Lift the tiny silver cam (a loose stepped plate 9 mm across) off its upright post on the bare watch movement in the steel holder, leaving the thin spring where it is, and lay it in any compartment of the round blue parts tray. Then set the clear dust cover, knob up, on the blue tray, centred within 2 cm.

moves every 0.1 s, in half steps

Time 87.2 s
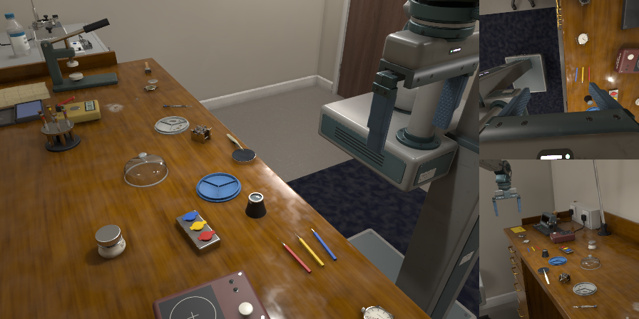C534 R554560347500600501412500453110e578478429

R500502500500500500460
R503506505500500500460
R504514516500500500460
R510528534500498500500
R513544555
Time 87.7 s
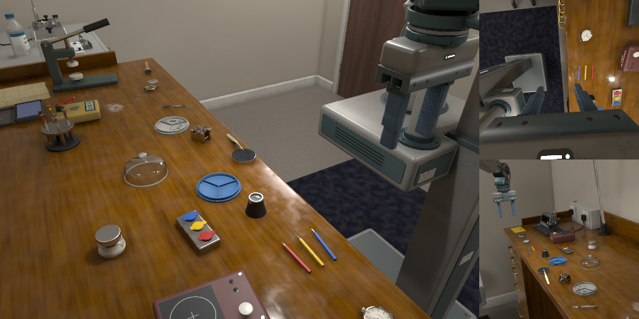C534 R555563351500600501412500452056e579477431

R515554574500498500500
R511560588500496500500
R502560598500496500500
R489556603500496500500
R477546605500496500500
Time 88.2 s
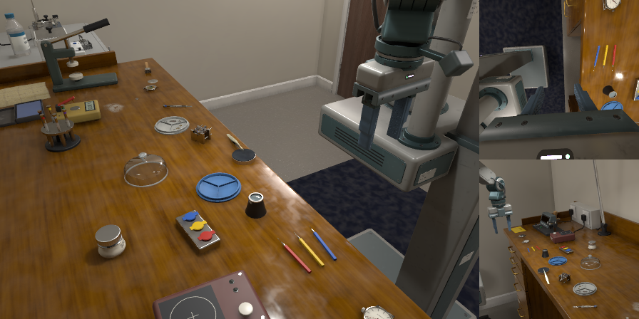C534 R556576372500600500413500450056e585471442

R465536605500496500500
R454526602500496500500
R444518601
R438512597501496502500
R431506594501496502500
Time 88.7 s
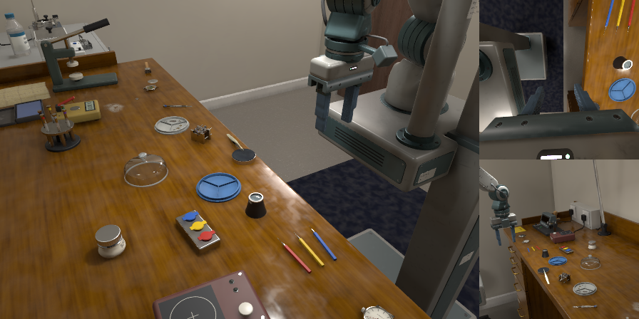C534 R543582400500600500416500446056e589469451

R430502592500496500500
R428500592502496499500
R429502593502496499500
R429502591501496502500
R429502593501496502500
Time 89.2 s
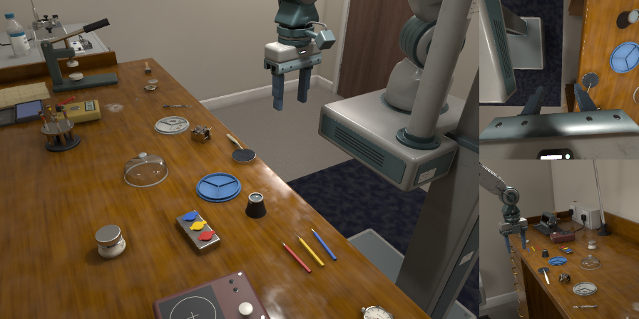C534 R527582421500600500417500444056e586469458

R429502593501496502500
R433502589500496500500
R440502580
R452502562500498500500
R468502541
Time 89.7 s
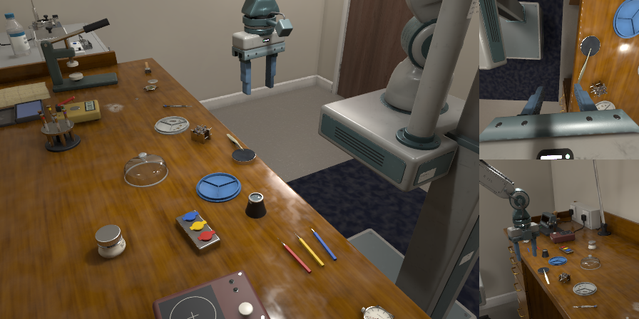C534 R511582442500600499419500442056e579471464

R482502522
hold
R499502503
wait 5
R502504499
hold
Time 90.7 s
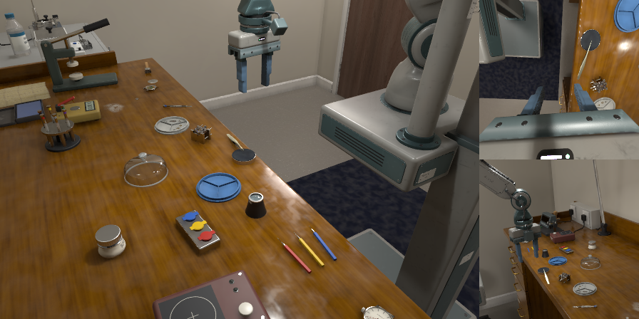C534 R509582445500600500419500441056e577472465

hold
hold
R489506497
R476512490
R452524481500498500500
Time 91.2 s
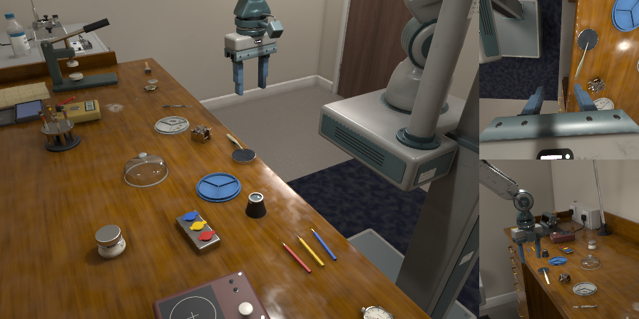C534 R506584443500600500419500441056e575473465

R432534474
R416542469
R410548466
R415552468
R429552471
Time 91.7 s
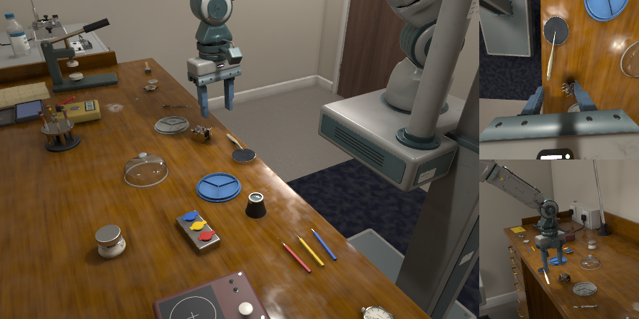C534 R485595436501600500420501441056e555485463

R451544482
R471530489
R488516495
hold
hold
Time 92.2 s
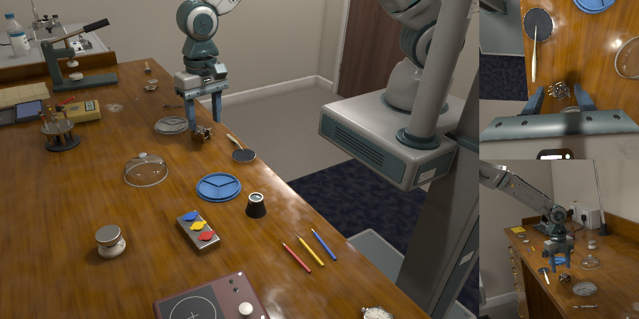C534 R480600433500600500420500441056e547492461

hold
hold
hold
R497512502500500500474
R494520501500500500464
R494522501
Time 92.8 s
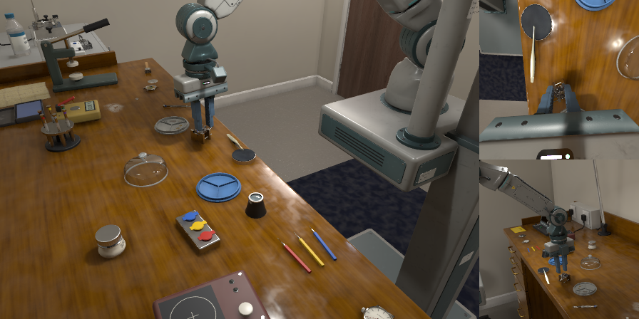C534 R479602434500600500420500441020e546493461

R498514501
R501508502
hold
hold
R500502500500500500493
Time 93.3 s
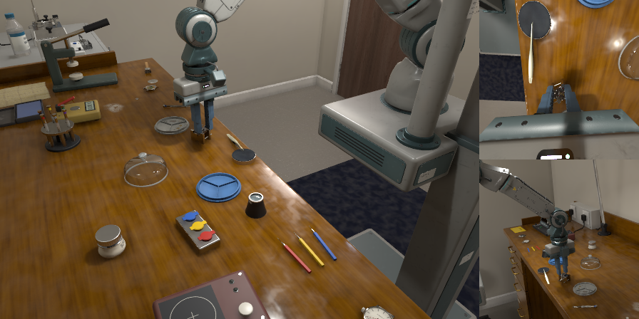C534 R479604434500600500420500441016e545493461

hold
R502502499500500500487
hold
hold
R500502500
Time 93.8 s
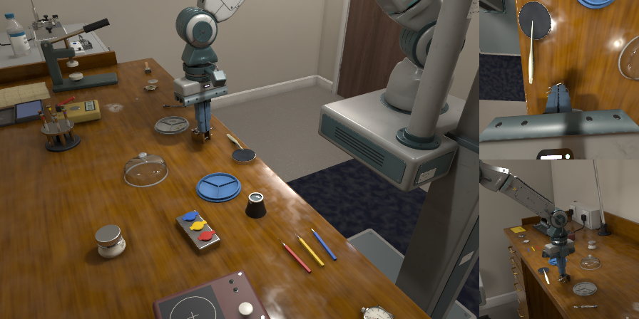C534 R479604434500600500420500441001e545493461

hold
hold
hold
R500508500
R500514500
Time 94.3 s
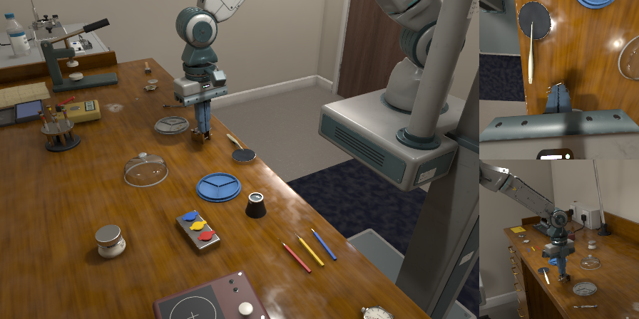C534 R479604434500600500420500441001e545493461

R500518500
R500522500
hold
hold
R500512500
R500502500
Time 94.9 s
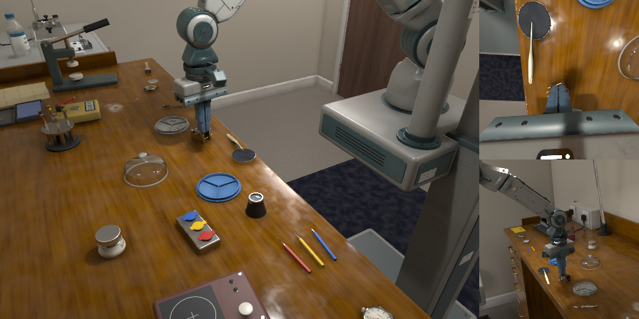C534 R479604434499600500419499441001e545493461

R500494500
R501488502
R501488502
R500494500
hold
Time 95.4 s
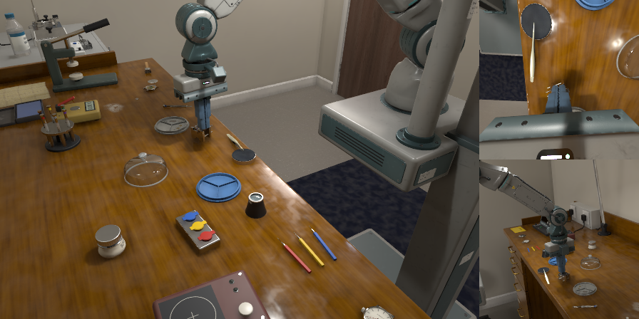C534 R479602434500600500419500441001e546493461

hold
hold
hold
R500506500
R500514500
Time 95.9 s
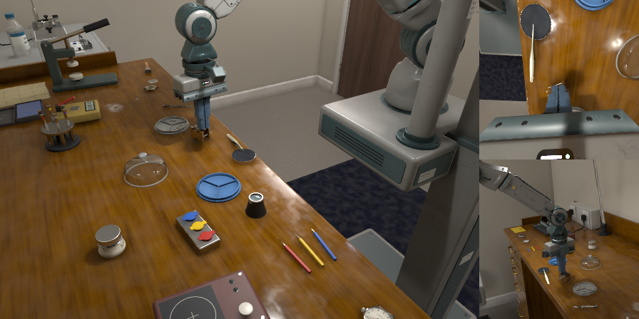C534 R479602434500600500419500441001e546493461

R501522502
R501528502
R503528501e489512504
R504534502
hold
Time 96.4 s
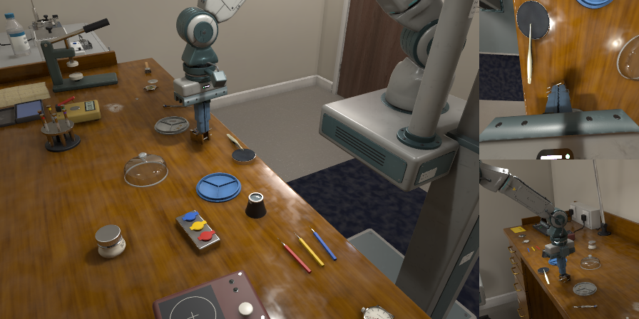C534 R478604433499600500420499441001e545494461

R504532502
R504518502
R504502502
R504494502
R504486502
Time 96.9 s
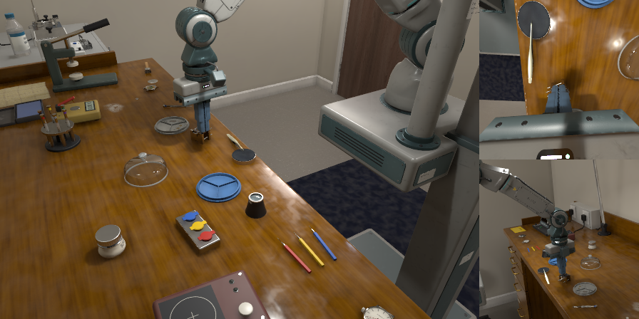C534 R479603434500600500420500441001e545493461

hold
hold
hold
hold
hold
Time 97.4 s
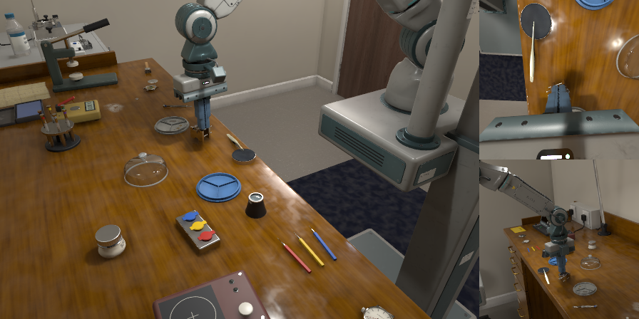C534 R479602434500600500419500441001e546493462

hold
R500506500
R500514500
R500526500
R500536500
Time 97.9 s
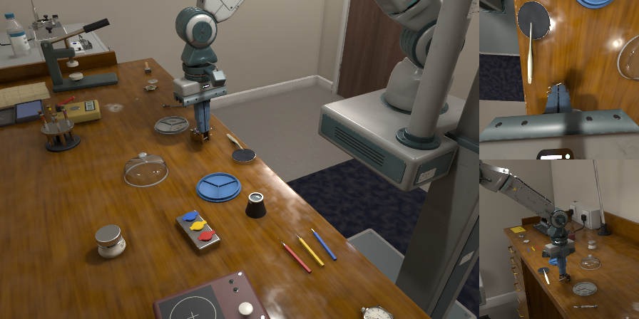C534 R479604434500600500420500441001e545494461

R503538501
R504546502
R504548502
hold
hold
hold
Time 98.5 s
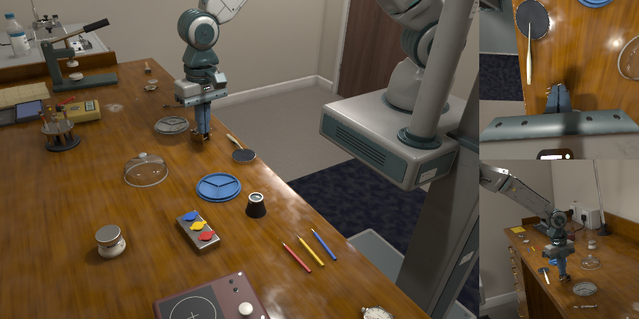C534 R479604433498600500420498441001e544494461

R504524502
R504506502
R504492502
R504484502
R501484502
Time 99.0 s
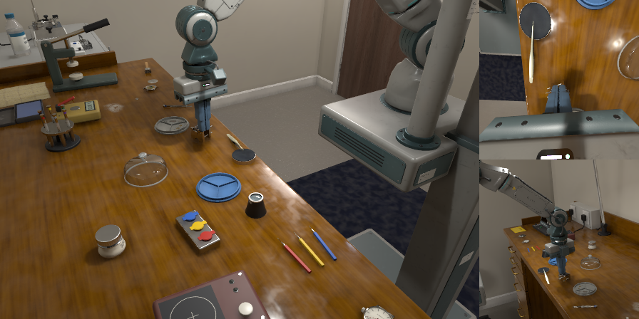C534 R479602434500600500420500441001e546493461

hold
R500500500
hold
hold
hold
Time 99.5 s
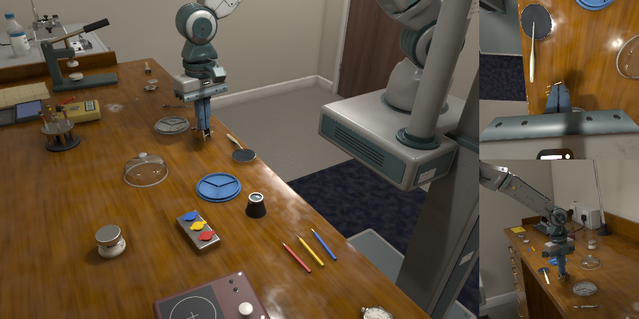C534 R479602434500600500420500441001e546493461

hold
hold
R500502500
hold
hold
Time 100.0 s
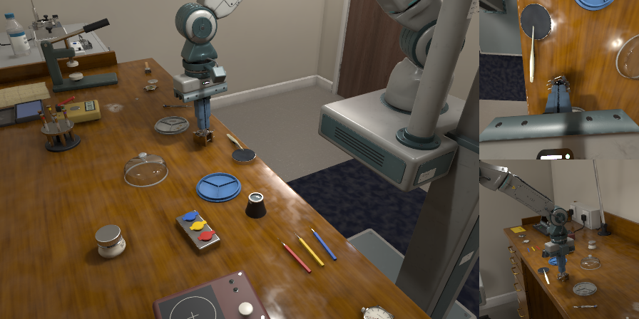C534 R479602434500600500420500441001e546493461

R502492499
R502480495
R502472483499502503500
R504472466498502504500
R507482439494506510500
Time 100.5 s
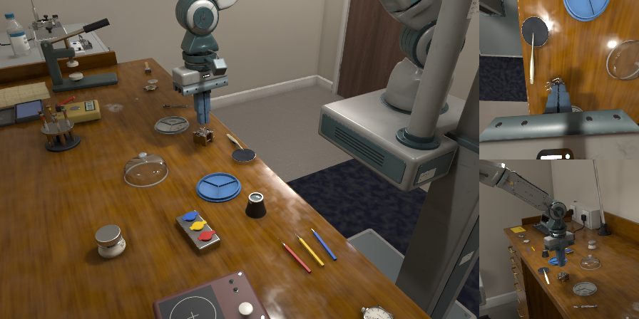C534 R479596429498600499419498442001e548490460

R509494414490508515500
R511504397488512519500
R510506391487512521500
R511504390487512521500
R511504393489512520500
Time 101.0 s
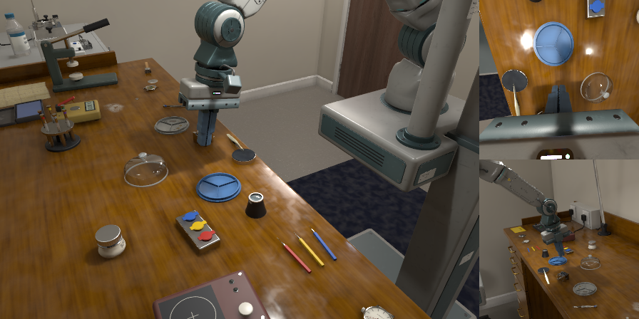C534 R482596403481598490415478451001e553488449

R509512398489512520500
R508522408489510518500
R508536433491506512500
R506546458
R503544480499502503500
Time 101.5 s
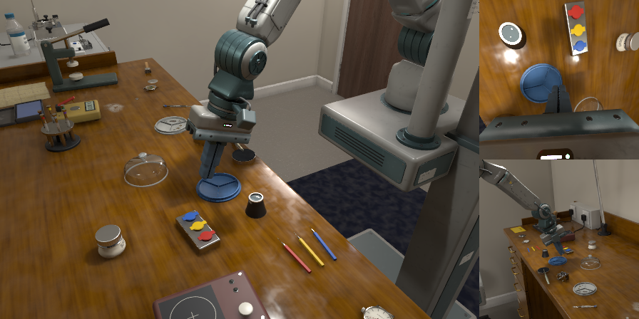C534 R483602386470594485416466458001e555490436

R500534491
R500518500
R501508502
hold
hold
R501506502
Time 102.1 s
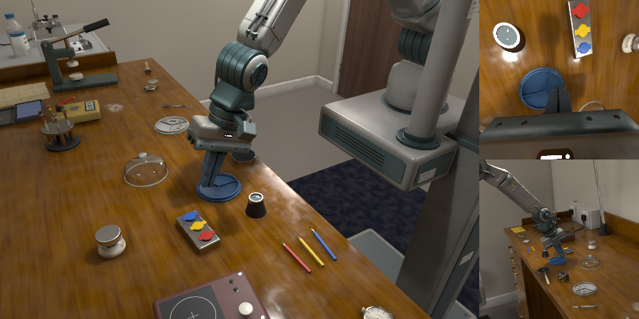C534 R483607385469594485416466459001e553492433

R502510503
R502512503
R501508502
R501506502
R500504500500500500511
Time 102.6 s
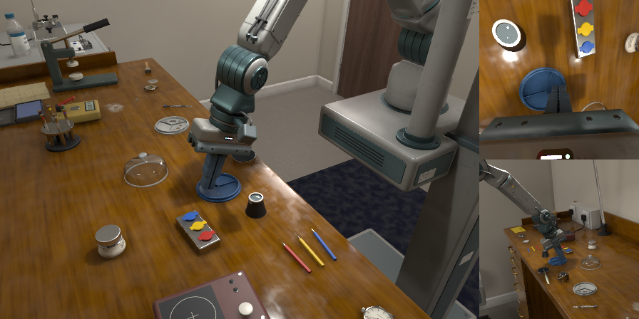C534 R484608385469594485416466459001e553493432

hold
hold
hold
hold
hold
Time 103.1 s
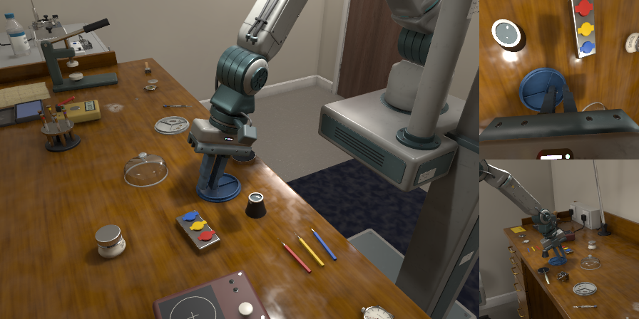C534 R484609385469594485416466459012e553493432

R501490502
R499476503e504488519
R491452505e508480530
R484438509500498500538e512480533
R480446509504488502500e507484528
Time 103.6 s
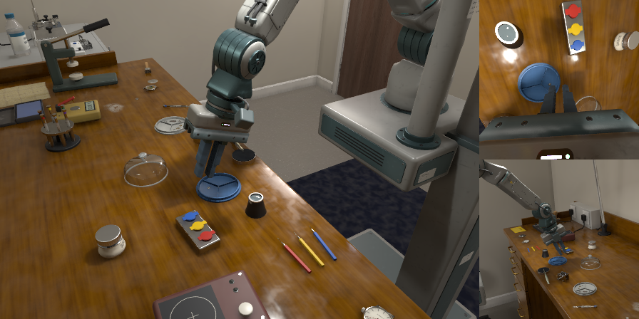C534 R482600386469594485416466458023e554489437

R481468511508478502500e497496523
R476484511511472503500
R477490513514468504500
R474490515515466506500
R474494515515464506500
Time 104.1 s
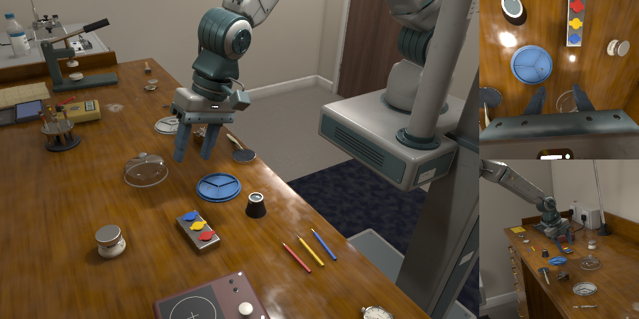C534 R476594389470594487430468436050e552490442

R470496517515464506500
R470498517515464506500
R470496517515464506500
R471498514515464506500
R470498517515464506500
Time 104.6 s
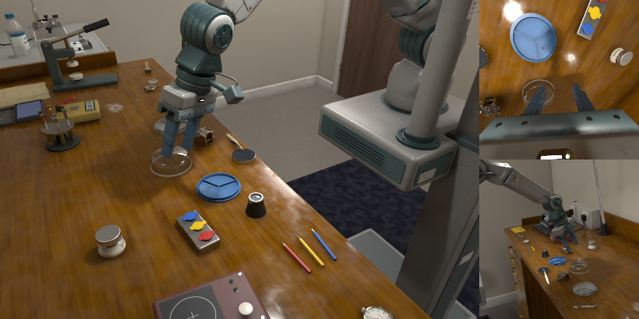C534 R469593393469595489455476414050e548493446

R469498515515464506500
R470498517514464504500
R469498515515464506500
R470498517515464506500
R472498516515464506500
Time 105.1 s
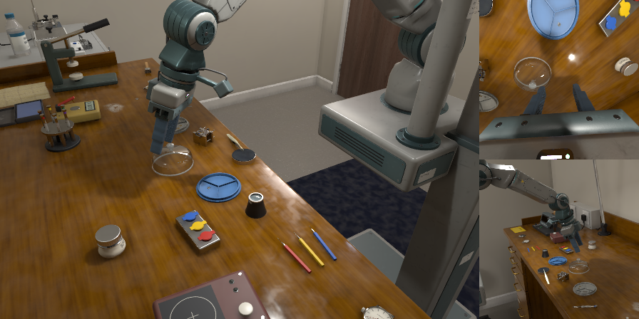C534 R461592397469595491486486402050e543497449

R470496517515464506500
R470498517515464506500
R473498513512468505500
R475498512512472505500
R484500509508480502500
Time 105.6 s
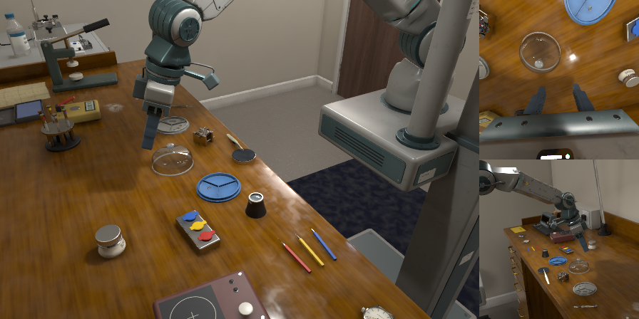C534 R454591401467594492516497401050e539501452

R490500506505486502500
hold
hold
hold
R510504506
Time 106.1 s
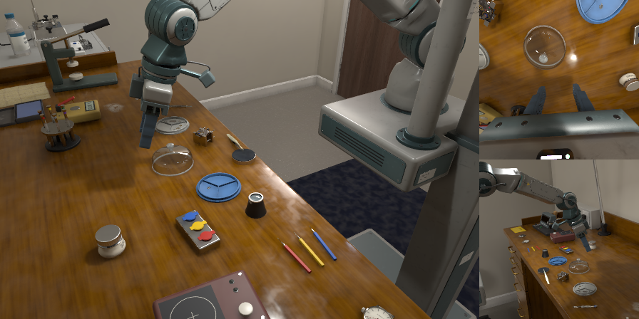C534 R453591401467594493522500402050e538502453

R521504516
R539506528
R551508538e530460529
R548518535e525468525
R533528525500500500480e513484515
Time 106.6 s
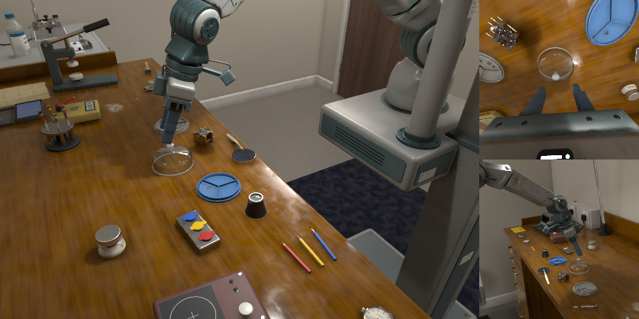C534 R462593409467594492522500402050e544495457

R514538513
R501538506
R496532500
R495528498
R496516498
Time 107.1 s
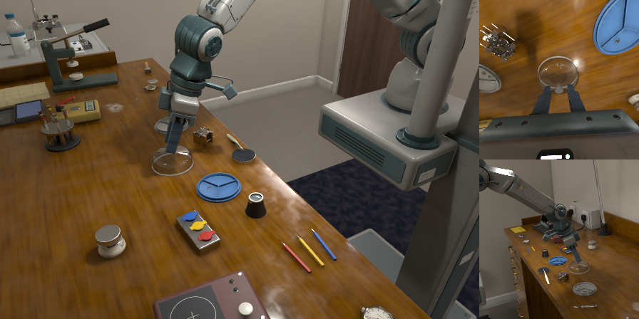C534 R463601409467594493522500402030e542497457

R498508501
hold
R500502500500500500482
hold
hold
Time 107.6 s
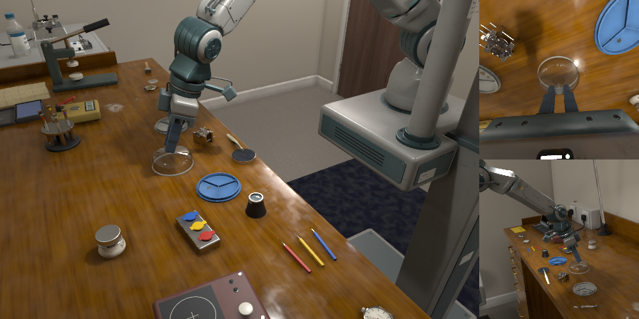C534 R462601409467594493522500402015e541497457

hold
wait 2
R501488502500500500496
R503476498
R515462489
R530458476
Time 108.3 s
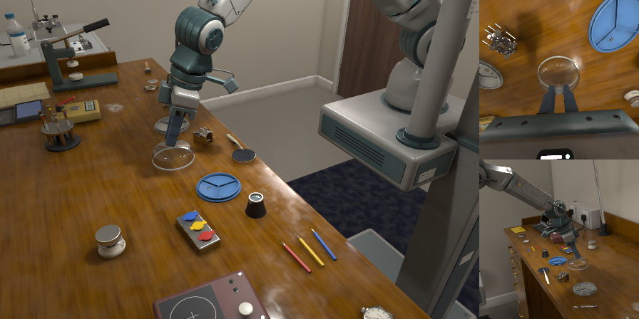C534 R463597409467594492522500402015e543495457

R552470459
R573488442
R585500431
R585504431
R574510440
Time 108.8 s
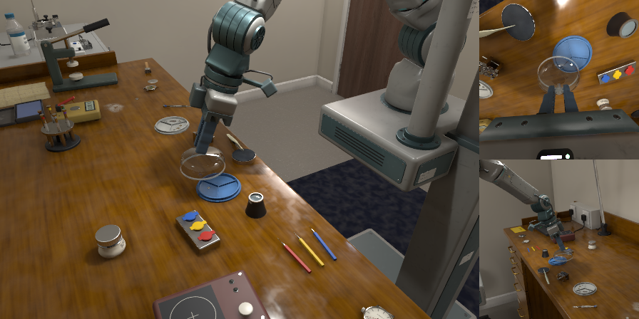C534 R483593393467594493522500402015e553487449

R555516455
R535524473
R517526486
hold
R500508500
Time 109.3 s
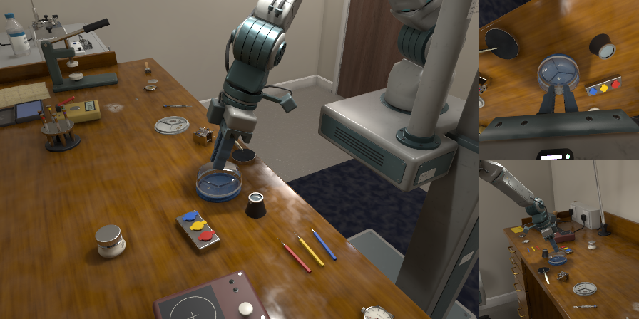C534 R489597388467594493522500402015e555487443

hold
hold
hold
R499506498
R498508497
R499510498
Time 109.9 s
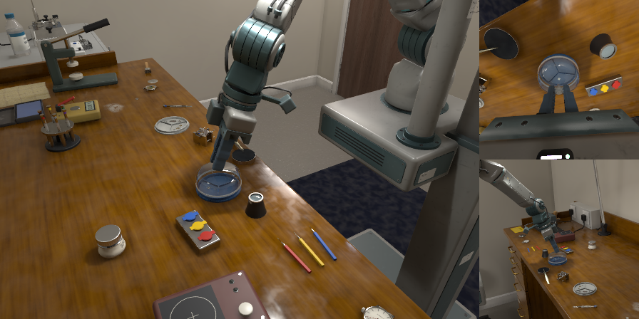C534 R489598388467594493522500402015e554488443

R500510500
R503508501
R502508499
hold
hold
R500506500500500500490
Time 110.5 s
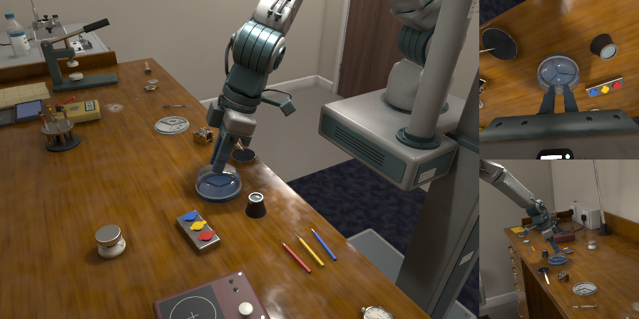C534 R488599388467594493522500402015e554488442

R500504500500500500530
hold
R500502500
hold
R502498499
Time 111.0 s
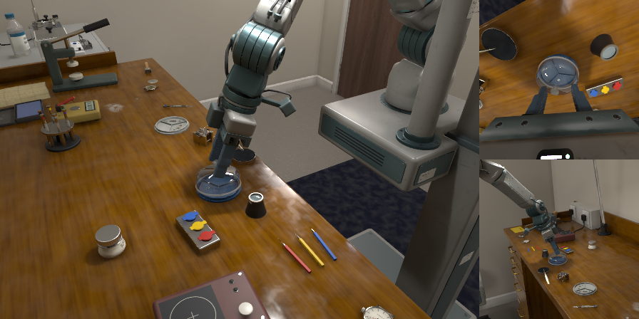C534 R489599388467594493522500402045e554488442

R504492500
R508480502500500500525
R513458511
R513442518
R504436532
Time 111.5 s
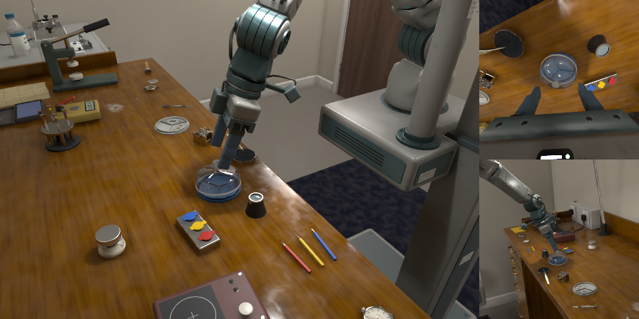C534 R490591389467594493522500402070e559484445

R498442540
R493458536
R495474524e510490526
R497490511
hold
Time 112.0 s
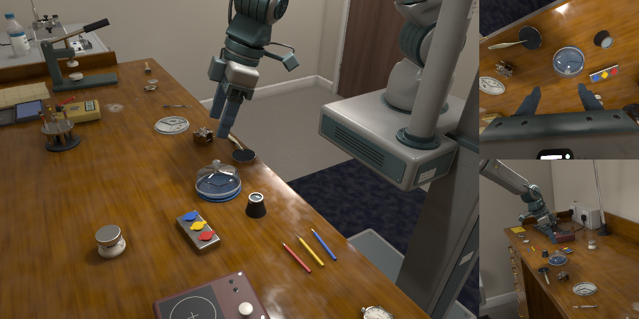C534 R489581396467594493522500402070e563480453

hold
hold
R501510497497500499480
R502522492493500499500
R502540483485500497500
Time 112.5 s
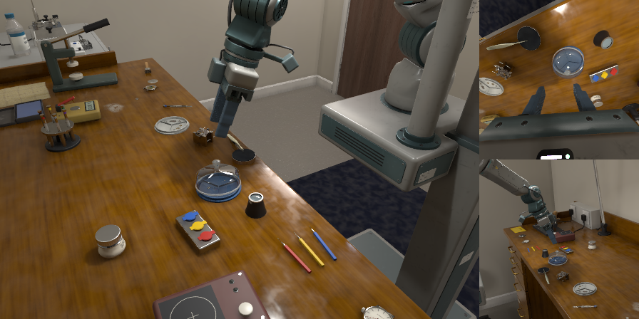C534 R490583396467594491522498402050e562480453

R501554477480500497500
R499556478482500496500
R499548482486500496480
R495538487
R493536492
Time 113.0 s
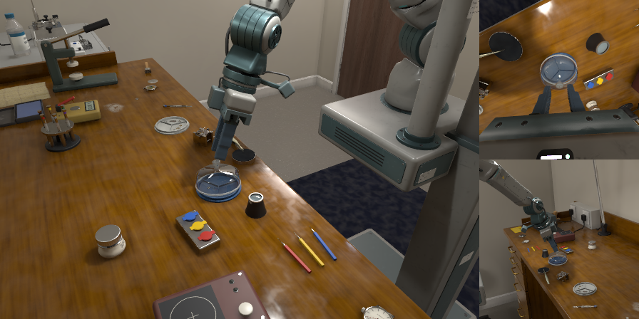C534 R489595391470593479521485403030e555485453

R493530492498500501500
R494524494
R496514498
hold
hold
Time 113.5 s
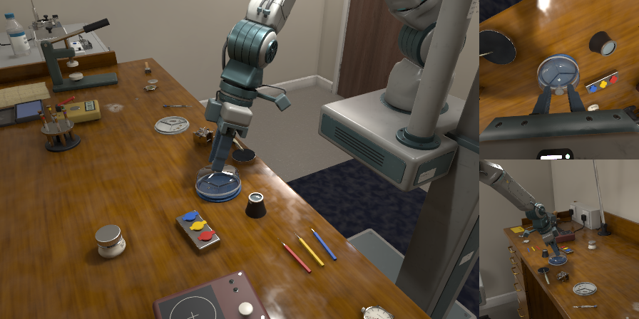C534 R488599390469593478521484404030e552488451

R500500500500498500482
hold
R500502500500500500500
hold
hold
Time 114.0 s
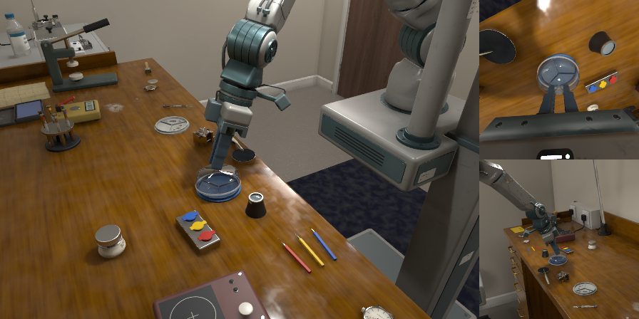C534 R488599390470593478522484404015e552488451

hold
R501496502
R502492499
hold
R502500496
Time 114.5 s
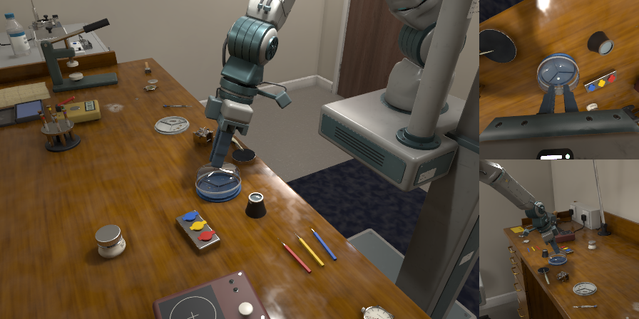C534 R488598389469593478522484404015e553487451

R502504495505500502500
R502504495511500503500
R502506492515500503500
R503508494515500503500
R503508494515500503500
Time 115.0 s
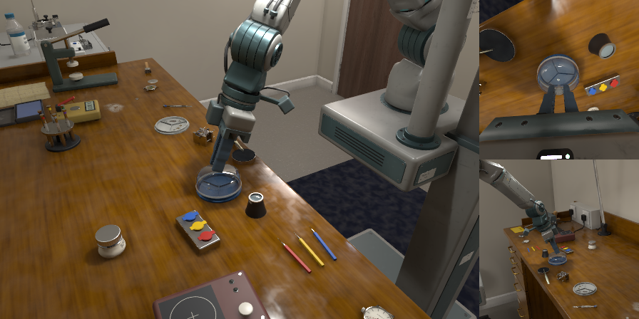C534 R489599388468594488522495403015e554487445

R502506495514500504500
hold
R500504500503500501500
R499504503
hold
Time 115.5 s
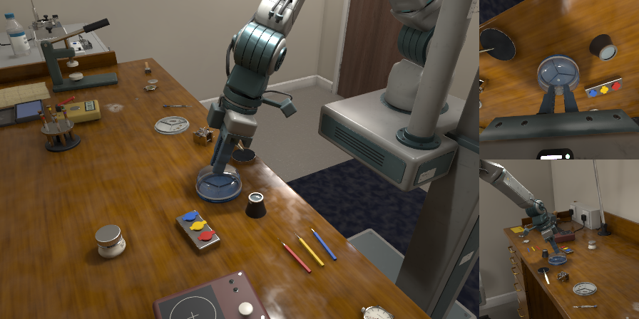C534 R489599387466594492522500402015e555488441

hold
R500506500500494500500
R500506500500488500500
R500506500500482500500
R500508500500478500500
R500508500500474500500
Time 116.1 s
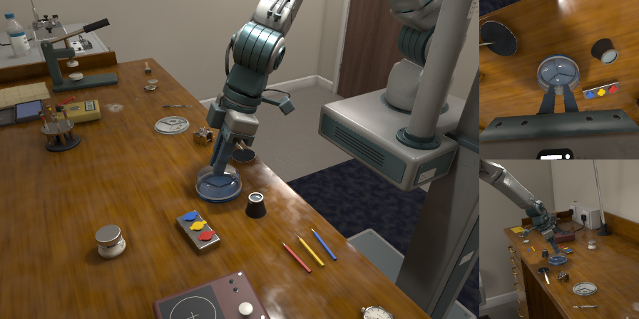C534 R489599387467594489532500405015e554488443

R501508502500474500500
R501506502500478500500
R500504500500484500500
R500502500500490500500
R500502500
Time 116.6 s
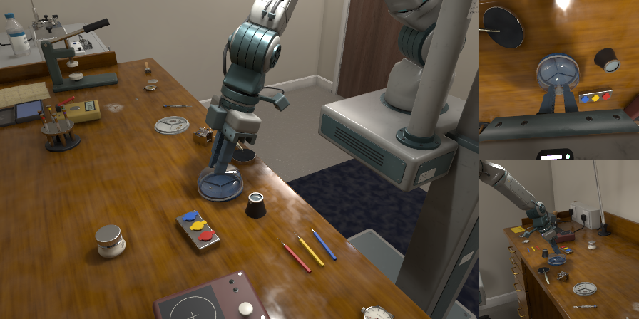C534 R489600387469594484547500412015e551489448

hold
hold
R502500499
R502496499
R503496501
R504498502
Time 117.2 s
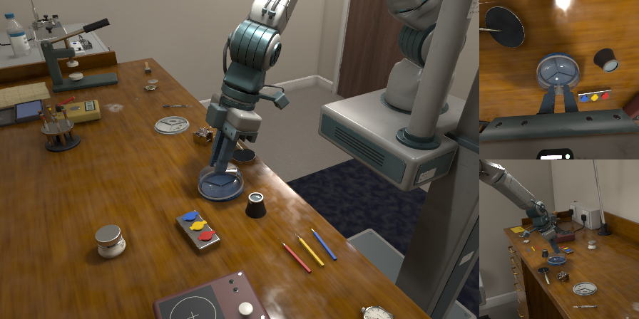C534 R489599387469594483548500412015e552488448

R504502502498500501500
R502502503498500504500
R502504503496500505500
R504506502495500507500
R504506502495500507500
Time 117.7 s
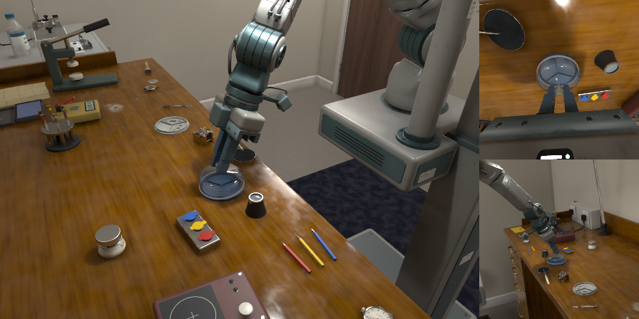C534 R490600388466592481548499412015e554487448

R503504501494500506500
R503504501
hold
hold
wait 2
R500504500501500502530
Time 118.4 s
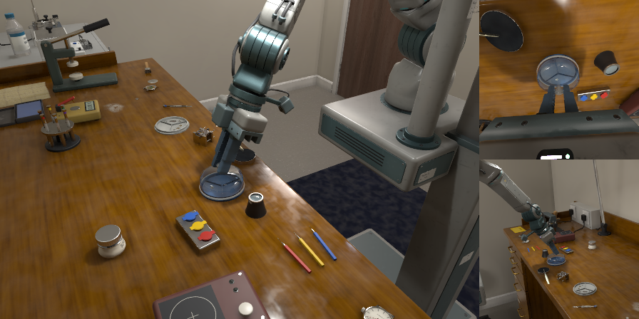C534 R490600388464591479548498412015e555486447

hold
R500502500
hold
R501500502
R505492502
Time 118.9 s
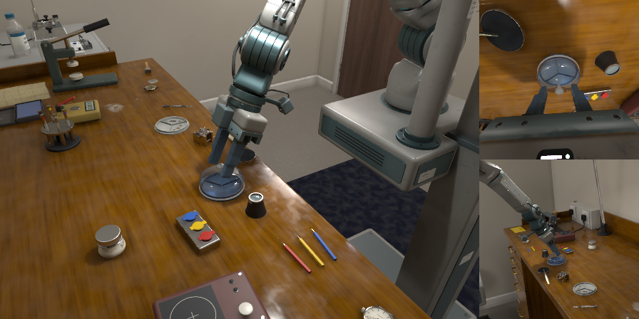C534 R490600388464591479548499412045e555486446

R510480506500500500525
R513460515
R513444527
R507438540
R499444547
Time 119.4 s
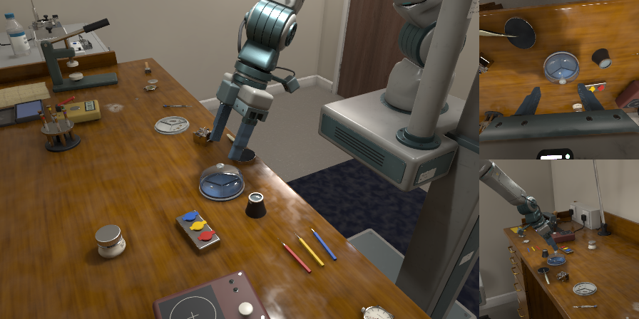C534 R492589393463591479548499412070e562480454

R493460541
R494476526
R499490510
R499498503
hold
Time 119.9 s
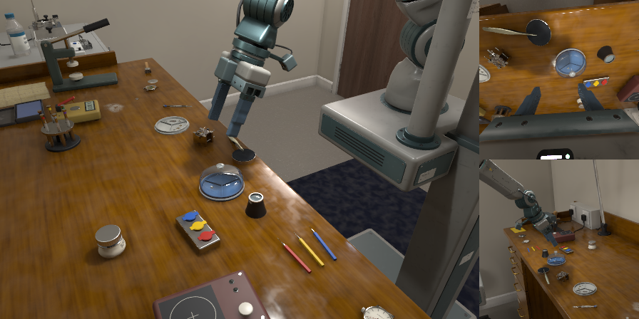C534 R491583399464591479548499412070e565478460

hold
hold
hold
hold
hold
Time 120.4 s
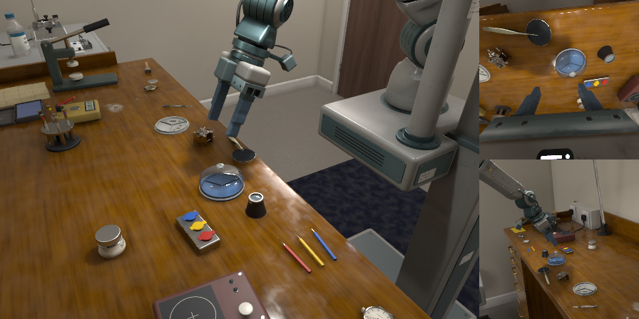C534 R491583399464591479548499412070e565478460

hold
hold
hold
hold
hold
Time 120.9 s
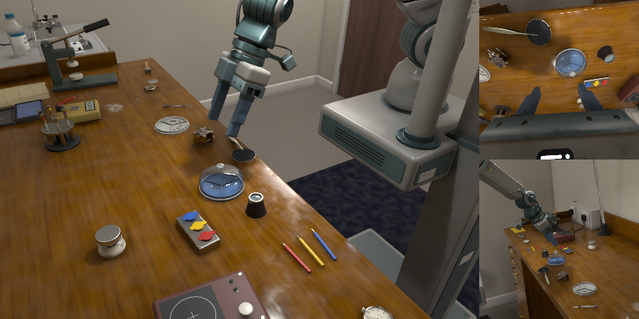C534 R491583399464591479548499412070e565478460

done
